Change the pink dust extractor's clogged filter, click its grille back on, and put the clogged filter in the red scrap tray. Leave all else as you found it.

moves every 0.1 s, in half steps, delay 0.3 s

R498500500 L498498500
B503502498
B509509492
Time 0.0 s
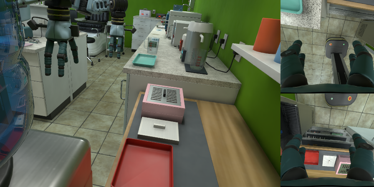C525 R446551394500600500503500600112t519434631i519566631m481566631r481434631e409509329 L478560487500600500497500400112t519566631i519434631m481434631r481566631e426512543

B519517484
B529526476
B538533470
B544539464
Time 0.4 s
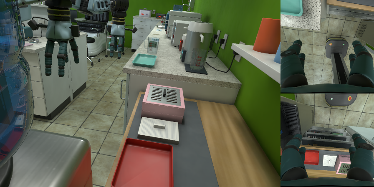C525 R448551395500600501505499600112t519434631i519566631m481566631r481434631e410509331 L482559487500600500495500400112t519566631i519434631m481434631r481566631e432512544

B549542460
B551544458
R496498499 L496498499 B551544459
B549542460
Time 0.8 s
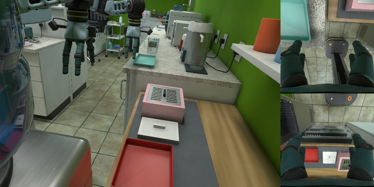C525 R462551401500600500515500599112t519434631i519566631m481566631r481434631e417509341 L504560490500600500486500401112t519566631i519434631m481434631r481566631e459512551

B545538463
B539533468
B531527475
B521519483
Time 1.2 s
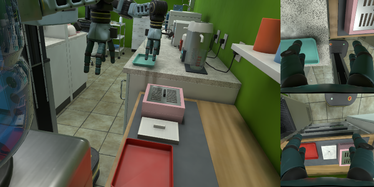C525 R477551406500600500526500597112t519434631i519566631m481566631r481434631e425509351 L530560489500600500474500403112t519566631i519434631m481434631r481566631e491512555

B511511491
hold
hold
hold
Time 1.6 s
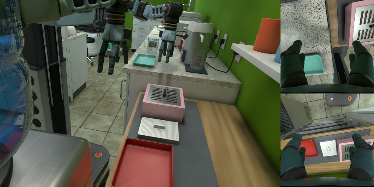C525 R485551408500600500531500595112t519434631i519566631m481566631r481434631e430509355 L542560488499600500469500405112t519566631i519434631m481434631r481566631e507512556

hold
hold
hold
hold
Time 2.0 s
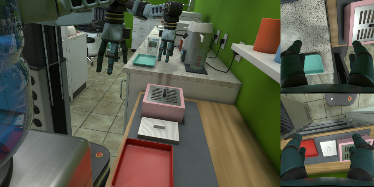C525 R484551407500600500531500595112t519434631i519566631m481566631r481434631e430509355 L541560487500600500469500405112t519566631i519434631m481434631r481566631e507512555

hold
hold
hold
hold
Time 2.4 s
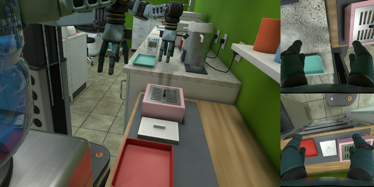C525 R484551407500600500531500595112t519434631i519566631m481566631r481434631e430509355 L541560487500600500469500405112t519566631i519434631m481434631r481566631e507512556

R513506496500484500500t500507500i500493500m500493500r500507500 L497502486500484500500t500493500i500507500m500507500r500493500
R526512489500470500500t500512500i500488500m500488500r500512500 L495506469500470500500t500488500i500512500m500512500r500488500
R539516485500456500500t500511500 L495510453500456500500t500488500i500512500m500512500r500488500
R545518482500452500500t500511499i500489499m500489499r500511499 L495512446500452500500t500489500i500511500m500511500r500489500
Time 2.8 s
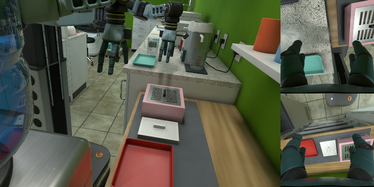C525 R485551407500600500530500596112t519436631i519565631m481565631r481435631e430509355 L541560487500600500471500404112t519565631i519435631m481435631r481565631e507512555

R546520481499448498500t500511500i500489500m500489500r500511500 L495512445499450498500t500489500i500511500m500511500r500489500
R545520482499448498500t500511500i500489500m500489500r500511500 L493512445499448498500t500489500i500511500m500511500r500489500
R545518482499448498500t500512500i500488500m500488500r500512500 L494512447499448498500t500489500i500511500m500511500r500489500
R546518484499450498500t500512500i500489500m500489500r500511500 L494512447500448500500t500489500i500511500m500511500r500489500
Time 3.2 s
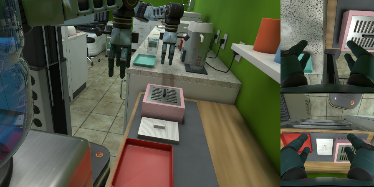C525 R492554404499600500504500600083t519451631i519550631m481550631r481450631e434510357 L541562479499600500496500400084t519549631i519449631m481449631r481551631e509514548

R546520484499450498500t500512500i500489500m500489500r500511500 L495512446500448500500t500489500i500511500m500511500r500489500
R547520483499450498500t500512500i500488500m500488500r500512500 L495512446500448500500t500495500i500511500m500511500r500489500
R546520481499448498500t500505500i500488500m500488500r500512500 L493512445499450498500t500495500i500505500m500505500r500495500
R546518481499448498500t500505500i500495500m500495500r500505500 L494512447499450498500i500505500m500505500r500495500
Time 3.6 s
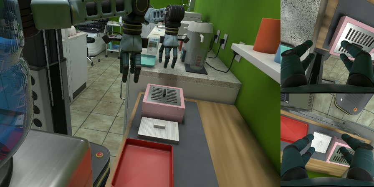C525 R500557401499600500475500597056t519466631i519538631m481538631r481462631e437511359 L540564470499600500525500403057t519535631i519462631m481462631r481538631e510516540

R545518482499448498500t500503500i500494500m500494500r500506500 L494512447499450498500t500491498i500510498m500510498r500490498
R546518484499448498500t500509498i500489497m500489497r500511497 L494510447499448498500t500499499i500502499m500502499r500498499
R546520484499448498500t500501499i500498499m500498499r500502499 L495510446499448498500t500501500
R546520484499450498500t500499500i500499500m500499500r500501500 L495510446499448498500t500503501
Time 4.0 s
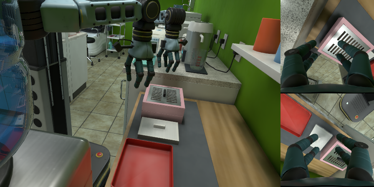C525 R508561398499600500448500585039t519473631i519528631m481528631r481472631e441511361 L540566461499600500552500415043t519530631i519470631m481470631r481530631e510518531

R546520484499450498500t500497501i500503501m500503501r500497501 L495512446499450498500
R546518484501450497500t500499501 L494512447500450500500
R547518483501448497500 L494516447500450500500i500500501m500500501r500500501
R546518484499448498500 L493518450500448500500
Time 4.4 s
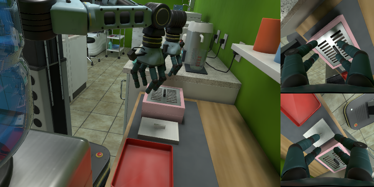C525 R516564395499600500426499567033t519475631i519524631m481524631r481476631e446511364 L539568452500600500575500433044t519530631i519470630m481470630r481530630e509519522

R547518483499448498500 L493526454499448498500
R546518484499450498500 L494534461499448498500
R544518485499450498500 L495540473499450498500
R540516487499454498500 L497542481499454498500
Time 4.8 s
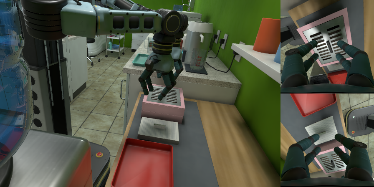C525 R524568392499600500409499542034t519475631i519525631m481525631r481475631e451511367 L539572443499600500591501458044t519530631i519470631m481470631r481530631e506519512

R529510490499468498500 L498530492499468498500
hold
R504500500499494498500
hold
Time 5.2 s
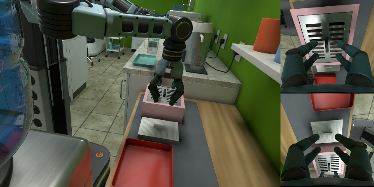C525 R531571389499600500402499518034t519475631i519525631m481525631r481475631e456511371 L539578439500600500599500483044t519530631i519470631m481470631r481530631e504521507

hold
hold
hold
R497498504
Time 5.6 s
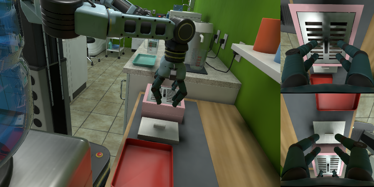C525 R531571389500600500401500515034t519475631i519525631m481525631r481475631e457511372 L539579439500600500599500485044t519530631i519470631m481470631r481530631e504521507

R496498504 L496498504
hold
hold
R497498504
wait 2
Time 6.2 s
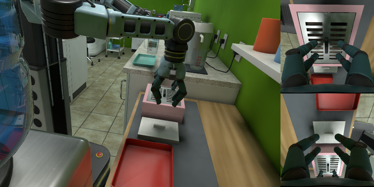C525 R531571389500600500401500515034t519475631i519525631m481525631r481475631e456511372 L538579439500600500599500485044t519530631i519470631m481470631r481530631e504521508

L497506499t500495500i500506500m500506500r500494500
L495514498
L495524498t500495500
L495530498t500495500i500506500m500506500r500494500
L497530499t500495500i500506500m500506500r500494500
L498526501t500495500i500506500m500506500r500494500
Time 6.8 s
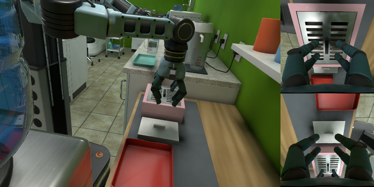C525 R531571389500600500401500515034t519475631i519525631m481525631r481475631e456511372 L538581438500600500599500485034t519526631i519475631m481475631r481525631e503522507

L499520503t500495500i500506500m500506500r500494500
L497516504t500495500i500506500m500506500r500494500
L497510504t500495500i500506500m500506500r500494500
L496506502t500495500i500506500m500506500r500494500
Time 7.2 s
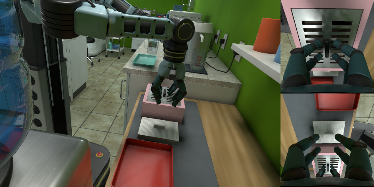C525 R531571389500600500401500515034t519475631i519525631m481525631r481475631e456511372 L538586438500600500599500485022t519520631i519481631m481481631r481519631e502523506

Lt500495500i500506500m500506500r500494500
L499506503t500495500i500506500m500506500r500494500
Lt500495500i500506500m500507500r500499500
Lt500500499i500501499m500507499r500499499
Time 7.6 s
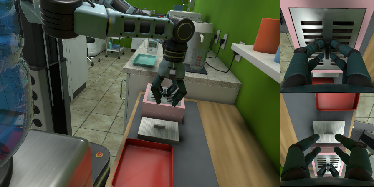C525 R531571389500600500401500515034t519475631i519525631m481525631r481475631e456511372 L537586438500600500599500485009t519514631i519488631m481486632r481513632e502523506

Lt500500499m500508499
Lt500491497i500512495m500512495r500488495
Lt500478490i500530483m500530483r500469483
Lt500468480i500542467m500544465r500456466
L499504503t500467477i500546459m500544461r500455461
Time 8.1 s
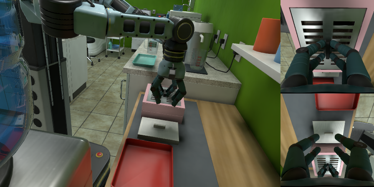C525 R531571389500600500401500515034t519475631i519525631m481525631r481475631e457511372 L537586438500600499599500485008t519513631i519489631m481488633r481513632e502523506

L499500503
L499494503
L499488503i500545460
L499482503
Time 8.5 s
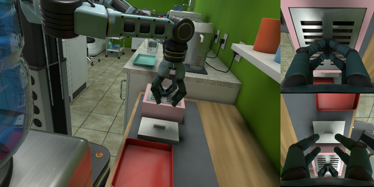C525 R531571389500600500401500515034t519475631i519525631m481525631r481475631e457511372 L538587438500600500599500485003t519510630i519491631m481491631r481510631e502523505

L499474503
L499478503
hold
L499492503
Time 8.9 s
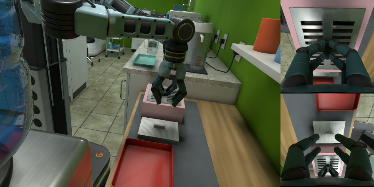C525 R531571389500600500401500515034t519475631i519525631m481525631r481475631e456511372 L538585438500600500599500485003t519510630i519491631m481491631r481510631e502523506

hold
hold
hold
L496476506
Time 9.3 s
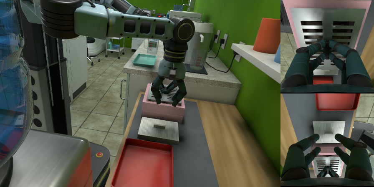C525 R531571389500600500401500515034t519475631i519525631m481525631r481475631e456511372 L538583438500600500599500485003t519510630i519491631m481491631r481510631e503522506

R498498505 L495456516e508498516
R502502526 L495440543
R505504555 L492440573
R510508591 L491452603
R514512616 L489466620
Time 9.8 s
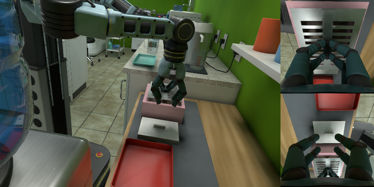C525 R531571389500600500401500515034t519475631i519525631m481525631r481475631e457511372 L538579439500600500599500485003t519510630i519491631m481491631r481510631e504522509

R515514631 L488476627
R515516636 L488480627
R515516638 L487482625
R515518633 L488482623
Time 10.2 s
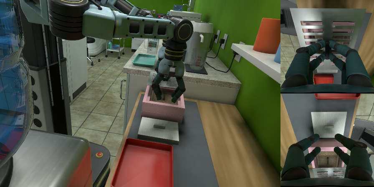C525 R533572403500600500401500515034t519475631i519525631m481525631r481475631e462513379 L536572454501600499599499485003t519510630i519491631m481491631r481510631e506524528

R515528623 L489484606
R511540606 L490486583
R506552575 L492492551
R505554545
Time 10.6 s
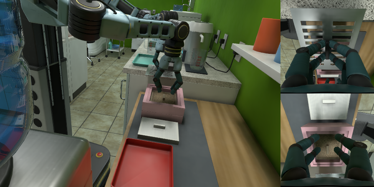C525 R536576425499600500401500515034t519475631i519525631m481525631r481475631e469514392 L535569474501600499599499485003t519510630i519491631m481491631r481510631e504524547

R500540518
hold
hold
hold
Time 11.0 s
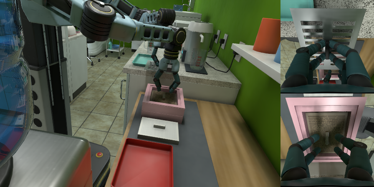C525 R538584438499600500401499515034t519475631i519525631m481525631r481475631e471517402 L534568483500600499599500485003t519510630i519491631m481491631r481510631e503523552

hold
L498498501
hold
R496498496 L497498499
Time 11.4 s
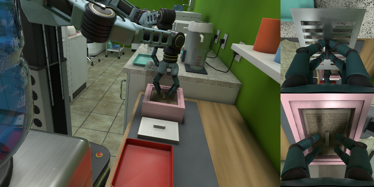C525 R538585438500600500401500515034t519475631i519525631m481525631r481475631e471517402 L534568483500600500599500485003t519510630i519491631m481491631r481510631e503523552

hold
hold
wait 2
R497510499t500505500i500495500m500495500r500505500
R498520496500498500500
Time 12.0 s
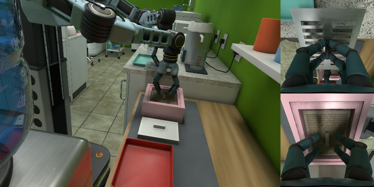C525 R538585438500600500401500515034t519475631i519525631m481525631r481475631e471518401 L534568483500600500599500485003t519510630i519491631m481491631r481510631e503523552

R498528496t500506500i500495500m500495500r500505500
R496528497t500506500i500495500m500495500r500505500
R497524499t500506500i500495500m500495500r500505500
R497518499t500506500i500495500m500495500r500505500
R497510499t500506500i500495500m500495500r500505500
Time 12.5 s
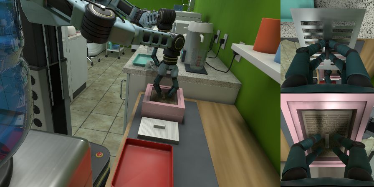C525 R538589438500600500401500514024t519480631i519520631m481520631r481480631e471519403 L534568483500600500599500485003t519510630i519491631m481491631r481510631e503523552

Rt500506500i500495500m500495500r500505500 Lt500469479i500545459
R496504500t500506500i500495500m500495500r500505500
R496506500t500506500i500495500m500495500r500505500
Rt500501500i500501500m500500499r500505500
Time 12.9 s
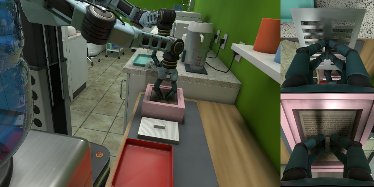C525 R538591438500600500401500514011t519487631i519515631m481515631r481485631e471519404 L534568483500600500599500485003t519510630i519491631m481491631r481510631e503523552

Rt500502499i500498499m500498499r500501500
Rt500514493i500479490m500479490r500519491 L499498498
Rt500526485i500462475m500463476r500534476
Rt500533476i500455461m500455462r500543462
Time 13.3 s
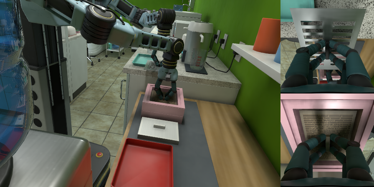C525 R538591438500600499401500514007t519490632i519514631m481513631r481489631e471519404 L534568483500600500599500485003t519510630i519491631m481491631r481510631e503523552

Rt500532477i500456462
Rm500457463r500542463
R495502498t500531478i500457463
R495486498
R495462498
R495430489
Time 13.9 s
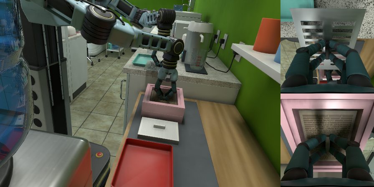C525 R538592438500600500401500514003t519492630i519511630m481510630r481491630e471519404 L534568483500600500599500485003t519510630i519491631m481491631r481510631e503523552

R491406473
R482412442
R473442402
R466476374
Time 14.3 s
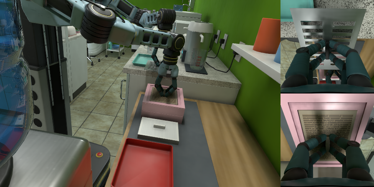C525 R538583437500600500401500514003t519492630i519511631m481510630r481491630e471517399 L534568483500600500599500485003t519510630i519491631m481491631r481510631e503523552

R464498361
R463504360
R462504362
R462506362
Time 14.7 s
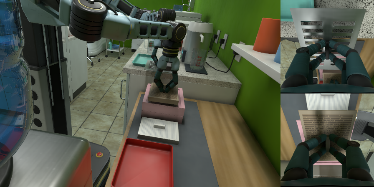C525 R533577419500600500401500514003t519492630i519511630m481510630r481491630e465514384 L534568483500600500599500485003t519510630i519491631m481491631r481510631e503523552

R462510362
R462514362
R464520361
R463528364
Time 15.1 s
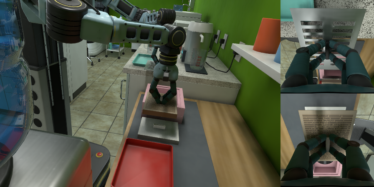C525 R528578397500600500401500514003t519492630i519511630m481510630r481491630e455514372 L534568483500600500599500485003t519510630i519491631m481491631r481510631e503523552

R464534366
R463540369
R465540368
R468538379
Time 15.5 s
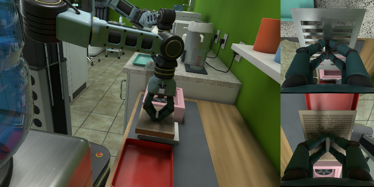C525 R522582374500600501401500514003t519492630i519511631m481510630r481491630e447513365 L534568483500600500599500485003t519510630i519491631m481491631r481510631e503523552

R471532398
R479522428
R487510460
hold
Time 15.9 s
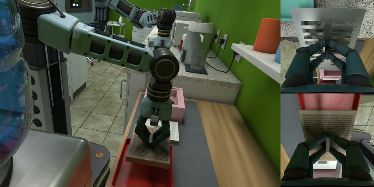C525 R517589354500600501401499514003t519492630i519511631m481510630r481491630e444514363 L534568483500600500599500485003t519510630i519491631m481491631r481510631e503523552

hold
hold
hold
hold
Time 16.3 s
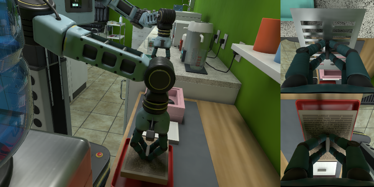C525 R516590349500600500401500514003t519492630i519511631m481510630r481491630e443514363 L534568483500600500599500485003t519510630i519491631m481491631r481510631e503523552

hold
R500498504
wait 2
R497496504
hold
Rt500530480
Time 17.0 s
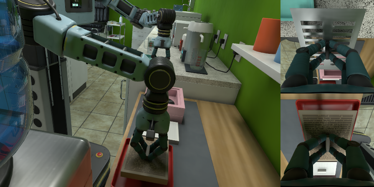C525 R516590349500600500401500514003t519492630i519511631m481510630r481491630e444514363 L534568483500600500599500485003t519510630i519491631m481491631r481510631e503523552

hold
R498508501
R499524498
R501538497
R501544497
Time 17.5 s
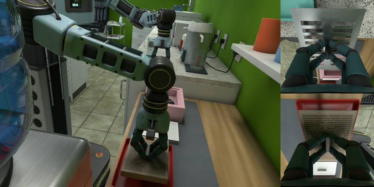C525 R516590349500600500401500514003t519492630i519511631m481510630r481491630e443514363 L534568483500600500599500485003t519510630i519491631m481491631r481510631e503523552

R499542498
R498538501 Li500546458
R498528501
R497516504
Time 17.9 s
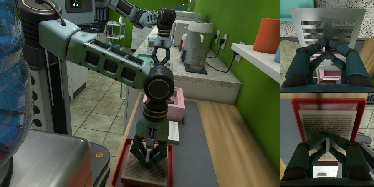C525 R517597348499600500401499514003t519492630i519511631m481510630r481491630e446517366 L534568483500600500599500485003t519510630i519491631m481491631r481510631e503523552

hold
hold
hold
Rt500524486i500464475m500464475r500535475
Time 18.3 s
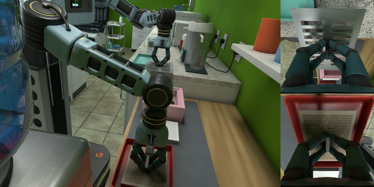C525 R517601348500600500401500514003t519492630i519511630m481510630r481491630e448518368 L534568483500600500599500485003t519510630i519491631m481491631r481510631e503523552

R498502501t500509497i500486494m500486494r500513494
Rt500499500i500501500m500501500r500499500
R496498502t500497500i500503500m500503500r500497500
R496482502500504500500t500495500i500505500m500505500r500495500
R497462504500510500500t500484500i500514500m500515500r500485500
R501448511499524498500t500484500r500486500
R503446523500536500500t500490500i500508500m500508500r500490500
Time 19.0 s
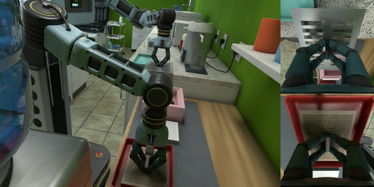C525 R517600348500600500401500515010t519488631i519514631m481514631r481488631e447518367 L534568483500600500599500485003t519510630i519491631m481491631r481510631e503523552

R507460537500544500500
R511476548502548499500
R513490556502550499500
R514496560502550499500
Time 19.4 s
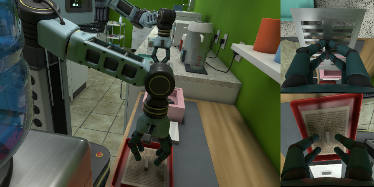C525 R517592351500600500405500531035t519474631i519525631m481525631r481475631e445515364 L534568483500600500599500485003t519510630i519491631m481491631r481510631e503523552

R513498561500550500500
R513498561500550500500
R514498563500550500500
R515498562500550500500
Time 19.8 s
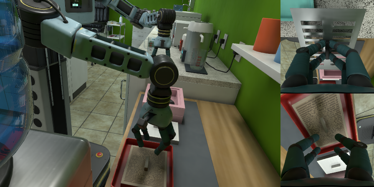C525 R520591360501600500417500556034t519474631i519525631m481525631r481475631e445516365 L534568483500600500599500485003t519510630i519491631m481491631r481510631e503523552

R515498562500548500500
R514498560500548500500
R514498560502550499500
R514498560502550499500
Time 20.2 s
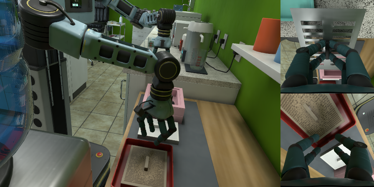C525 R523591370500600499436501577034t519474631i519525631m481525631r481475631e448517367 L534568483500600500599500485003t519510630i519491631m481491631r481510631e503523552

R514498560502550499500
R515498562500550500500
R514498560500550500500
R514500560500550500500
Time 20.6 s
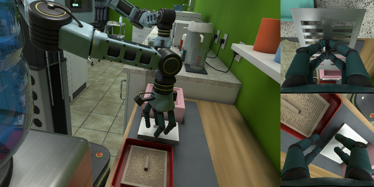C525 R525591379501600500460500592034t519475631i519525631m481525631r481475631e451519370 L534568483500600500599500485003t519510630i519491631m481491631r481510631e503523552

R514504560502548499500
R513510556502548499500
R510522546500548500500
R505530533500544500500
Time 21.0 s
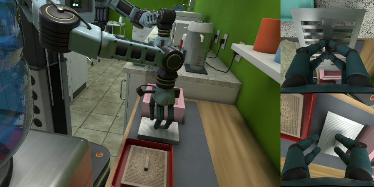C525 R528591389500600500488500599034t519474631i519525631m481525631r481475631e454520375 L534568483500600500599500485003t519510630i519491631m481491631r481510631e503523552

R502526517500530500500
hold
hold
hold
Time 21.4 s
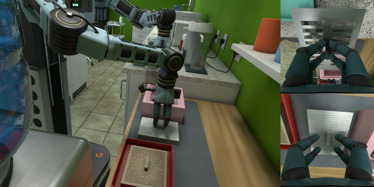C525 R530596395500600500512500599034t519475631i519525631m481525631r481475631e457523379 L534568483500600500599500485003t519510630i519491631m481491631r481510631e503523552

hold
hold
hold
R497500499
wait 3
R496506502500502500500t500505500i500495500m500495500r500504500
R496514502
R496522502i500495500m500495500r500504500
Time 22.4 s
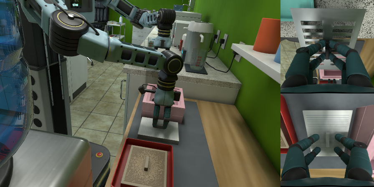C525 R530597395500600500514500599034t519474631i519525631m481525631r481475631e457523380 L534568483500600500599500485003t519510630i519491631m481491631r481510631e503523552

R498524501t500505500i500495500m500495500r500504500
R498520501i500495500m500495500r500504500
R498514501t500505500i500495500m500495500r500504500 Lt500469480i500546457
Rt500505500i500495500m500495500r500504500
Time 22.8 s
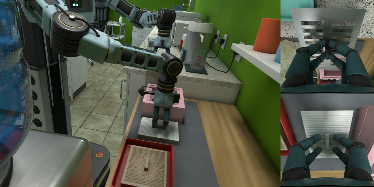C525 R530600396500600500515500599024t519480631i519520631m481520631r481479631e457524381 L534568483500600500599500485003t519510630i519491631m481491631r481510631e503523552

R498504501t500505500i500495500m500495500r500504500
Rt500505500i500495500m500495500r500504500
R497504499t500505500i500495500m500495500r500504500
Rt500499500i500495500m500495500r500504500
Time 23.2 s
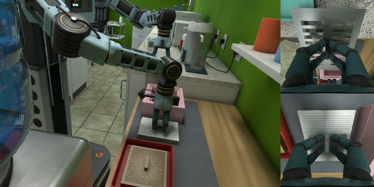C525 R530601396500600500515500599012t519486631i519514631m481514631r481484631e457525382 L534568483500600500599500485003t519510630i519491631m481491631r481510631e503523552

Ri500499500m500501500r500504500
Rt500502499i500499499m500499499r500501500
Rt500515494i500481491m500481491r500519491
Rt500526486i500464476m500464476r500535477
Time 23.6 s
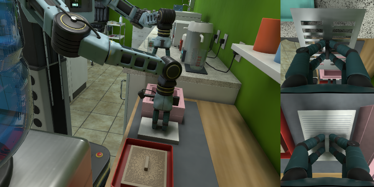C525 R530601396500600500515500599008t519486631i519511631m481511631r481487631e457525382 L534568483500600500599500485003t519510630i519491631m481491631r481510631e503523552

Rt500532478i500456462m500456462r500543463
Rr500542464
R497502499t500531479i500458463m500458463
R497486499
R497460499
R497422499
R498390501
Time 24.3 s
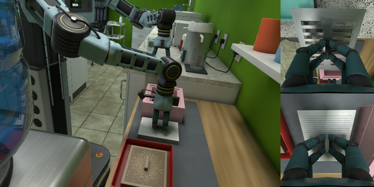C525 R530602396500600500515500599003t519490630i519509630m481509630r481490630e457525382 L534568483500600500599500485003t519510630i519491631m481491631r481510631e503523552

R496382502500496500500
R496396502500486500500
R497420508500476500500
R502438517500464500500
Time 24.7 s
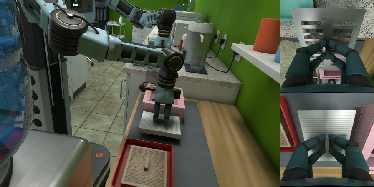C525 R530590396501600500515500599003t519490630i519509630m481509630r481490630e456520376 L534568483500600500599500485003t519510630i519491631m481491631r481510631e503523552

R503454528499456498500
R505468538499450498500
R505480547498450496500
R507490550498450496500
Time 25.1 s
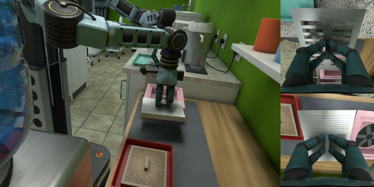C525 R530576397501600500501500600003t519490630i519509630m481509630r481490630e456516374 L534568483500600500599500485003t519510630i519491631m481491631r481510631e503523552

R507496555498450496500
R507498555499450498500
R507498555501450497500
R506498553501450497500
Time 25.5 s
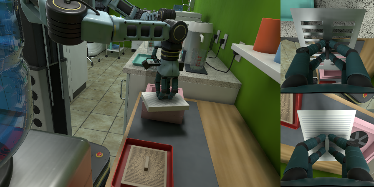C525 R531573404503600499473501596003t519490630i519509630m481509630r481490630e459515376 L534568483500600500599500485003t519510630i519491631m481491631r481510631e503523552

R506500553500450496500
R506500553500450496500
R506500553500450496500
R508500552498450496500
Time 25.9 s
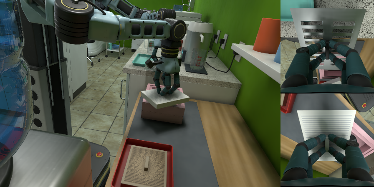C525 R533573413504600500447502585003t519490630i519509630m481509630r481490630e462515380 L534568483500600500599500485003t519510630i519491631m481491631r481510631e503523552

R508500552498450496500
R508500552498450496500
R506498553501450497500
R506500553501450497500
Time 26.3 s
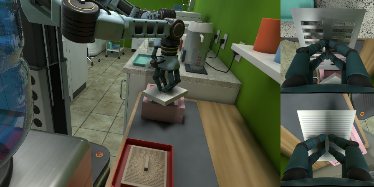C525 R535574422506600501425504566003t519490630i519509630m481509630r481490630e465515384 L534568483500600500599500485003t519510630i519491631m481491631r481510631e503523552

R507504550500450496500
R507510550500450496500
R505518542498454496500
R503530532498462496500
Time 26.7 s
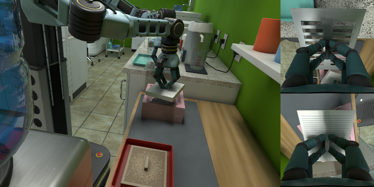C525 R536574430507600503410505543003t519490630i519509630m481509630r481490630e468514389 L534568483500600500599500485003t519510630i519491631m481491631r481510631e503523552

R499530521499474498500
R498520510
R497508504
hold
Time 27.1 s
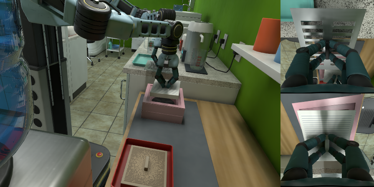C525 R538578437507600504402507519003t519490630i519509630m481509630r481490630e469515394 L534568483500600500599500485003t519510630i519491631m481491631r481510631e503523552

hold
hold
R498502496501500502500
R498506496502498504500
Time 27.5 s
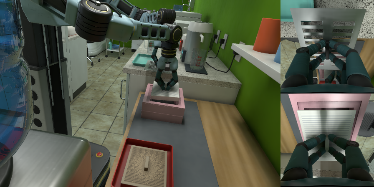C525 R538580438508600504401507515003t519490630i519509630m481509630r481490630e469516394 L534568483500600500599500485003t519510630i519491631m481491631r481510631e503523552

R498510496
R496510497
R493508495
R487508493
R490512494498500505500
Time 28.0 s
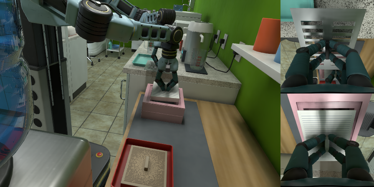C525 R538581438506600505401505514003t519490630i519509630m481509630r481490630e470516395 L534568483500600500599500485003t519510630i519491631m481491631r481510631e503523552

R496520497496500509500
R503530501493500513500
R504540504493500513500
R504544503
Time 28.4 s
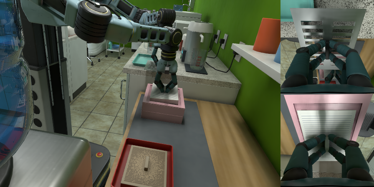C525 R537583437505600505401504514003t519490630i519509630m481509630r481490630e470517396 L534568483500600500599500485003t519510630i519491631m481491631r481510631e503523552

R501540502t500530480m500458462r500541465
R498526501
hold
R497504499
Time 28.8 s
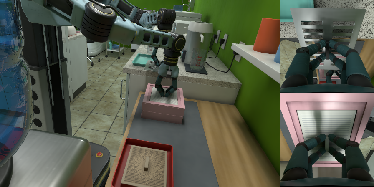C525 R538589438498600502401497514003t519490630i519509630m481509630r481490630e472518404 L534568483500600500599500485003t519510630i519491631m481491631r481510631e503523552

hold
hold
hold
R497500499t500516492i500475485m500475485r500524486
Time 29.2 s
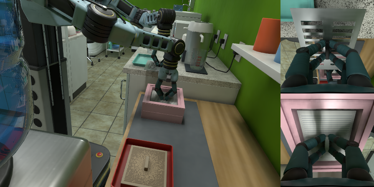C525 R538592438498600501401498514003t519490630i519509630m481509630r481490630e472518405 L534568483500600500599500485003t519510630i519491631m481491631r481510631e503523552

Rt500499500i500499500m500499500r500499500 Lt500470481i500546456m500544462r500456461
R497498499t500498500i500502500m500502500r500498500
R497492499t500496500i500504500m500504500r500496500
R496470497t500490500i500512500m500512500r500490500
R496442493500500500500t500485501i500516500m500516500r500486501 L498498496
R491418469t500490501i500512500m500511500r500490501 L497502477
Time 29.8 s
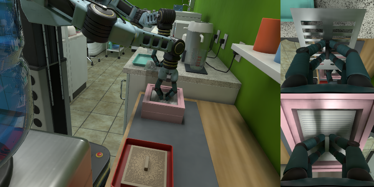C525 R538591438498600501401498514009t519487630i519512631m481512631r481487630e472518405 L534568483500600500599500485003t519510630i519491631m481491631r481510631e503523552

R486410437i500506500 L500506451
R482426402i500501500 L503512418499500498500
R478448377 L506516392496500497500
R477468361 L508522377496500496500
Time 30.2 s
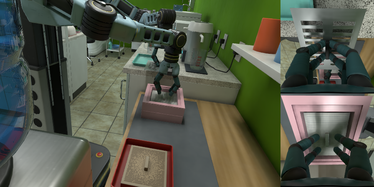C525 R537581434499600501401499514034t519475631i519525631m481525631r481475631e471514397 L534568480500600500599500485003t519510630i519491631m481491631r481510631e504524549

R475476356 L509522370
R475480356 L509522370496500496500
R475480361 L508522373496500496500
R479482378 L506530387496500496500
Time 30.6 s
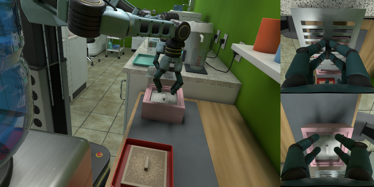C525 R534574413499600501401498514034t519475631i519525631m481525631r481475631e465511382 L536572462501600499599499485003t519510630i519491631m481491631r481510631e506525533

R483484403 L504540406496500496500
R487490439 L503548436
R493494472 L502548463
L499534485
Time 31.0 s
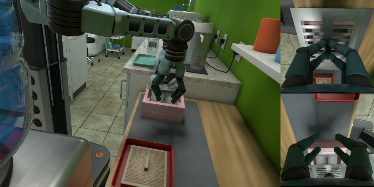C525 R531571392498600502401498514034t519475631i519525631m481525631r481475631e458509372 L538577442502600497599498485003t519510630i519491631m481491631r481510631e505523514

L498518496498500496500
hold
hold
L499498503
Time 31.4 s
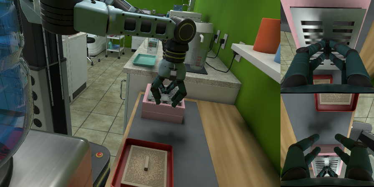C525 R531570388498600501401498514034t519475631i519525631m481525631r481475631e457508371 L538584437503600497599497485003t519510630i519491631m481491631r481510631e503523508

hold
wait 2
L498496505
R497498504
hold
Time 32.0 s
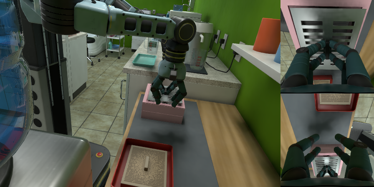C525 R531570388498600501401498514034t519475631i519525631m481525631r481475631e457508371 L538584437503600496599496485003t519510630i519491631m481491631r481510631e503524509

hold
R499498503
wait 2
L498500501498498501500
hold
L496504502
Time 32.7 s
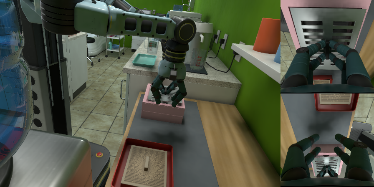C525 R531570389498600501401498514034t519475631i519525631m481525631r481475631e457508371 L538584438504600496599496485003t519510630i519491631m481491631r481510631e503524509

L495506503
L493506508501500502500
L492504511
L494504510504500504500
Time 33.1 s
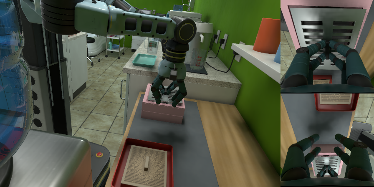C525 R531570389498600501401498514034t519475631i519525631m481525631r481475631e457508371 L538585437503600496599496486003t519510630i519491631m481491631r481510631e502524509

L496510504507500505500
L500518500507500505500
L502524499504500504500
L500528500
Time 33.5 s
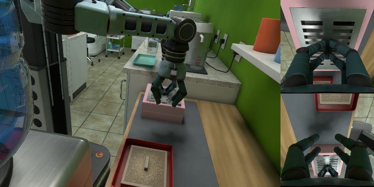C525 R531570389498600501401498514034t519475631i519525631m481525631r481475631e457508371 L537586438501600498599499486002t518510631i519491631m481491631r481510631e502524508

L500530500501500502500
L501522502t500468477i500544460m500544460
L499510503
L499502503
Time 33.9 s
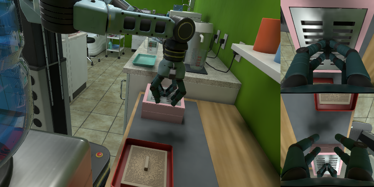C525 R530570389498600501401498514034t519475631i519525631m481525631r481475631e457508372 L537587438499600499599501486002t518510631i519491631m481491631r481510631e501523504

L499494503
L498492501
hold
hold
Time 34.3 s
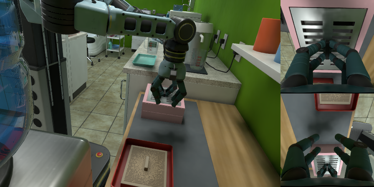C525 R531571389498600501401498514034t519475631i519525631m481525631r481475631e457509372 L538587438498600500599502486002t518510630i519491631m481491631r481510631e502523505

hold
L498492501
hold
L498494501t500482491i500527484m500527484r500473484
Lt500501500i500501500m500499500r500500499
L498496501t500502500i500498500m500498500r500502500
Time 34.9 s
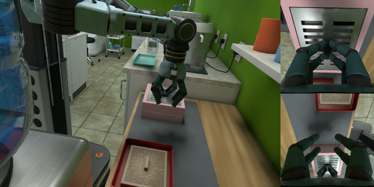C525 R531570389498600501401498514034t519475631i519525631m481525631r481475631e457508371 L538587438498600500599502486003t518510630i519491631m481491631r481510631e502523505

L498498501t500504500i500496500m500496500r500504500
L499488503t500510500i500489499m500489499r500510500
L497466504t500520500i500479499m500479499r500519500e503498501
L495436512t500515500i500483499m500484499r500516500
L487408527i500490500m500490500
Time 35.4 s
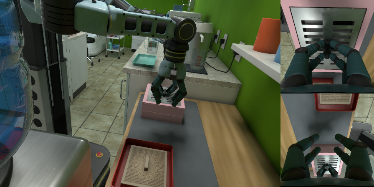C525 R531570389498600501401498514034t519475631i519525631m481525631r481475631e457508371 L538586438499600500599501486013t518515631i519486632m481485632r481515631e502522505

L476398550i500497500m500497500
L465402573r500501500
L461418582
L463436579e519492578
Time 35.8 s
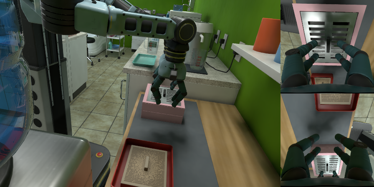C525 R531570388498600501401498514034t519475631i519525631m481525631r481475631e457508371 L536574441499600499599501486044t518530631i519470631m481470631r481530631e504522511

L471458559e517484556
L484476535
hold
hold
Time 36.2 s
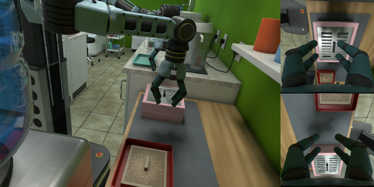C525 R531570389498600501401498514034t519475631i519525631m481525631r481475631e457508371 L531562453500600499599500486044t518530631i519470631m481470631r481530631e508521525

hold
hold
hold
hold
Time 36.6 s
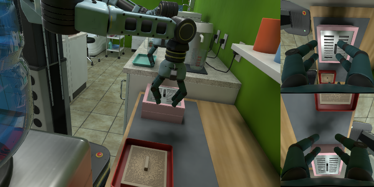C525 R531570389498600501401498514034t519475631i519525631m481525631r481475631e457509371 L530561454499600500599501486044t518530631i519470631m481470631r481530631e508520527

hold
L496500500
hold
hold
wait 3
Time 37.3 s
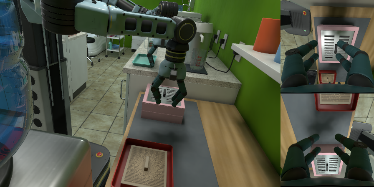C525 R531570389498600501401498514034t519475631i519525631m481525631r481475631e457509371 L530561454499600500599501486044t518530631i519470631m481470631r481530631e508520526

hold
hold
hold
hold
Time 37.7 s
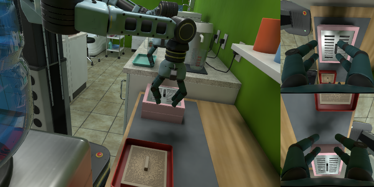C525 R531570389498600501401498514034t519475631i519525631m481525631r481475631e457509371 L529561454499600500599501486044t518530631i519470631m481470631r481530631e508520526

hold
hold
hold
hold
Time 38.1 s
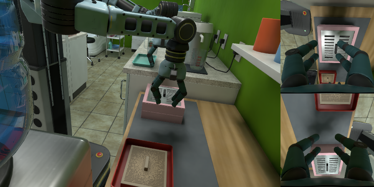C525 R531570389498600501401498514034t519475631i519525631m481525631r481475631e457509371 L529561454499600500599501486044t518530631i519470631m481470631r481530631e508520526

done
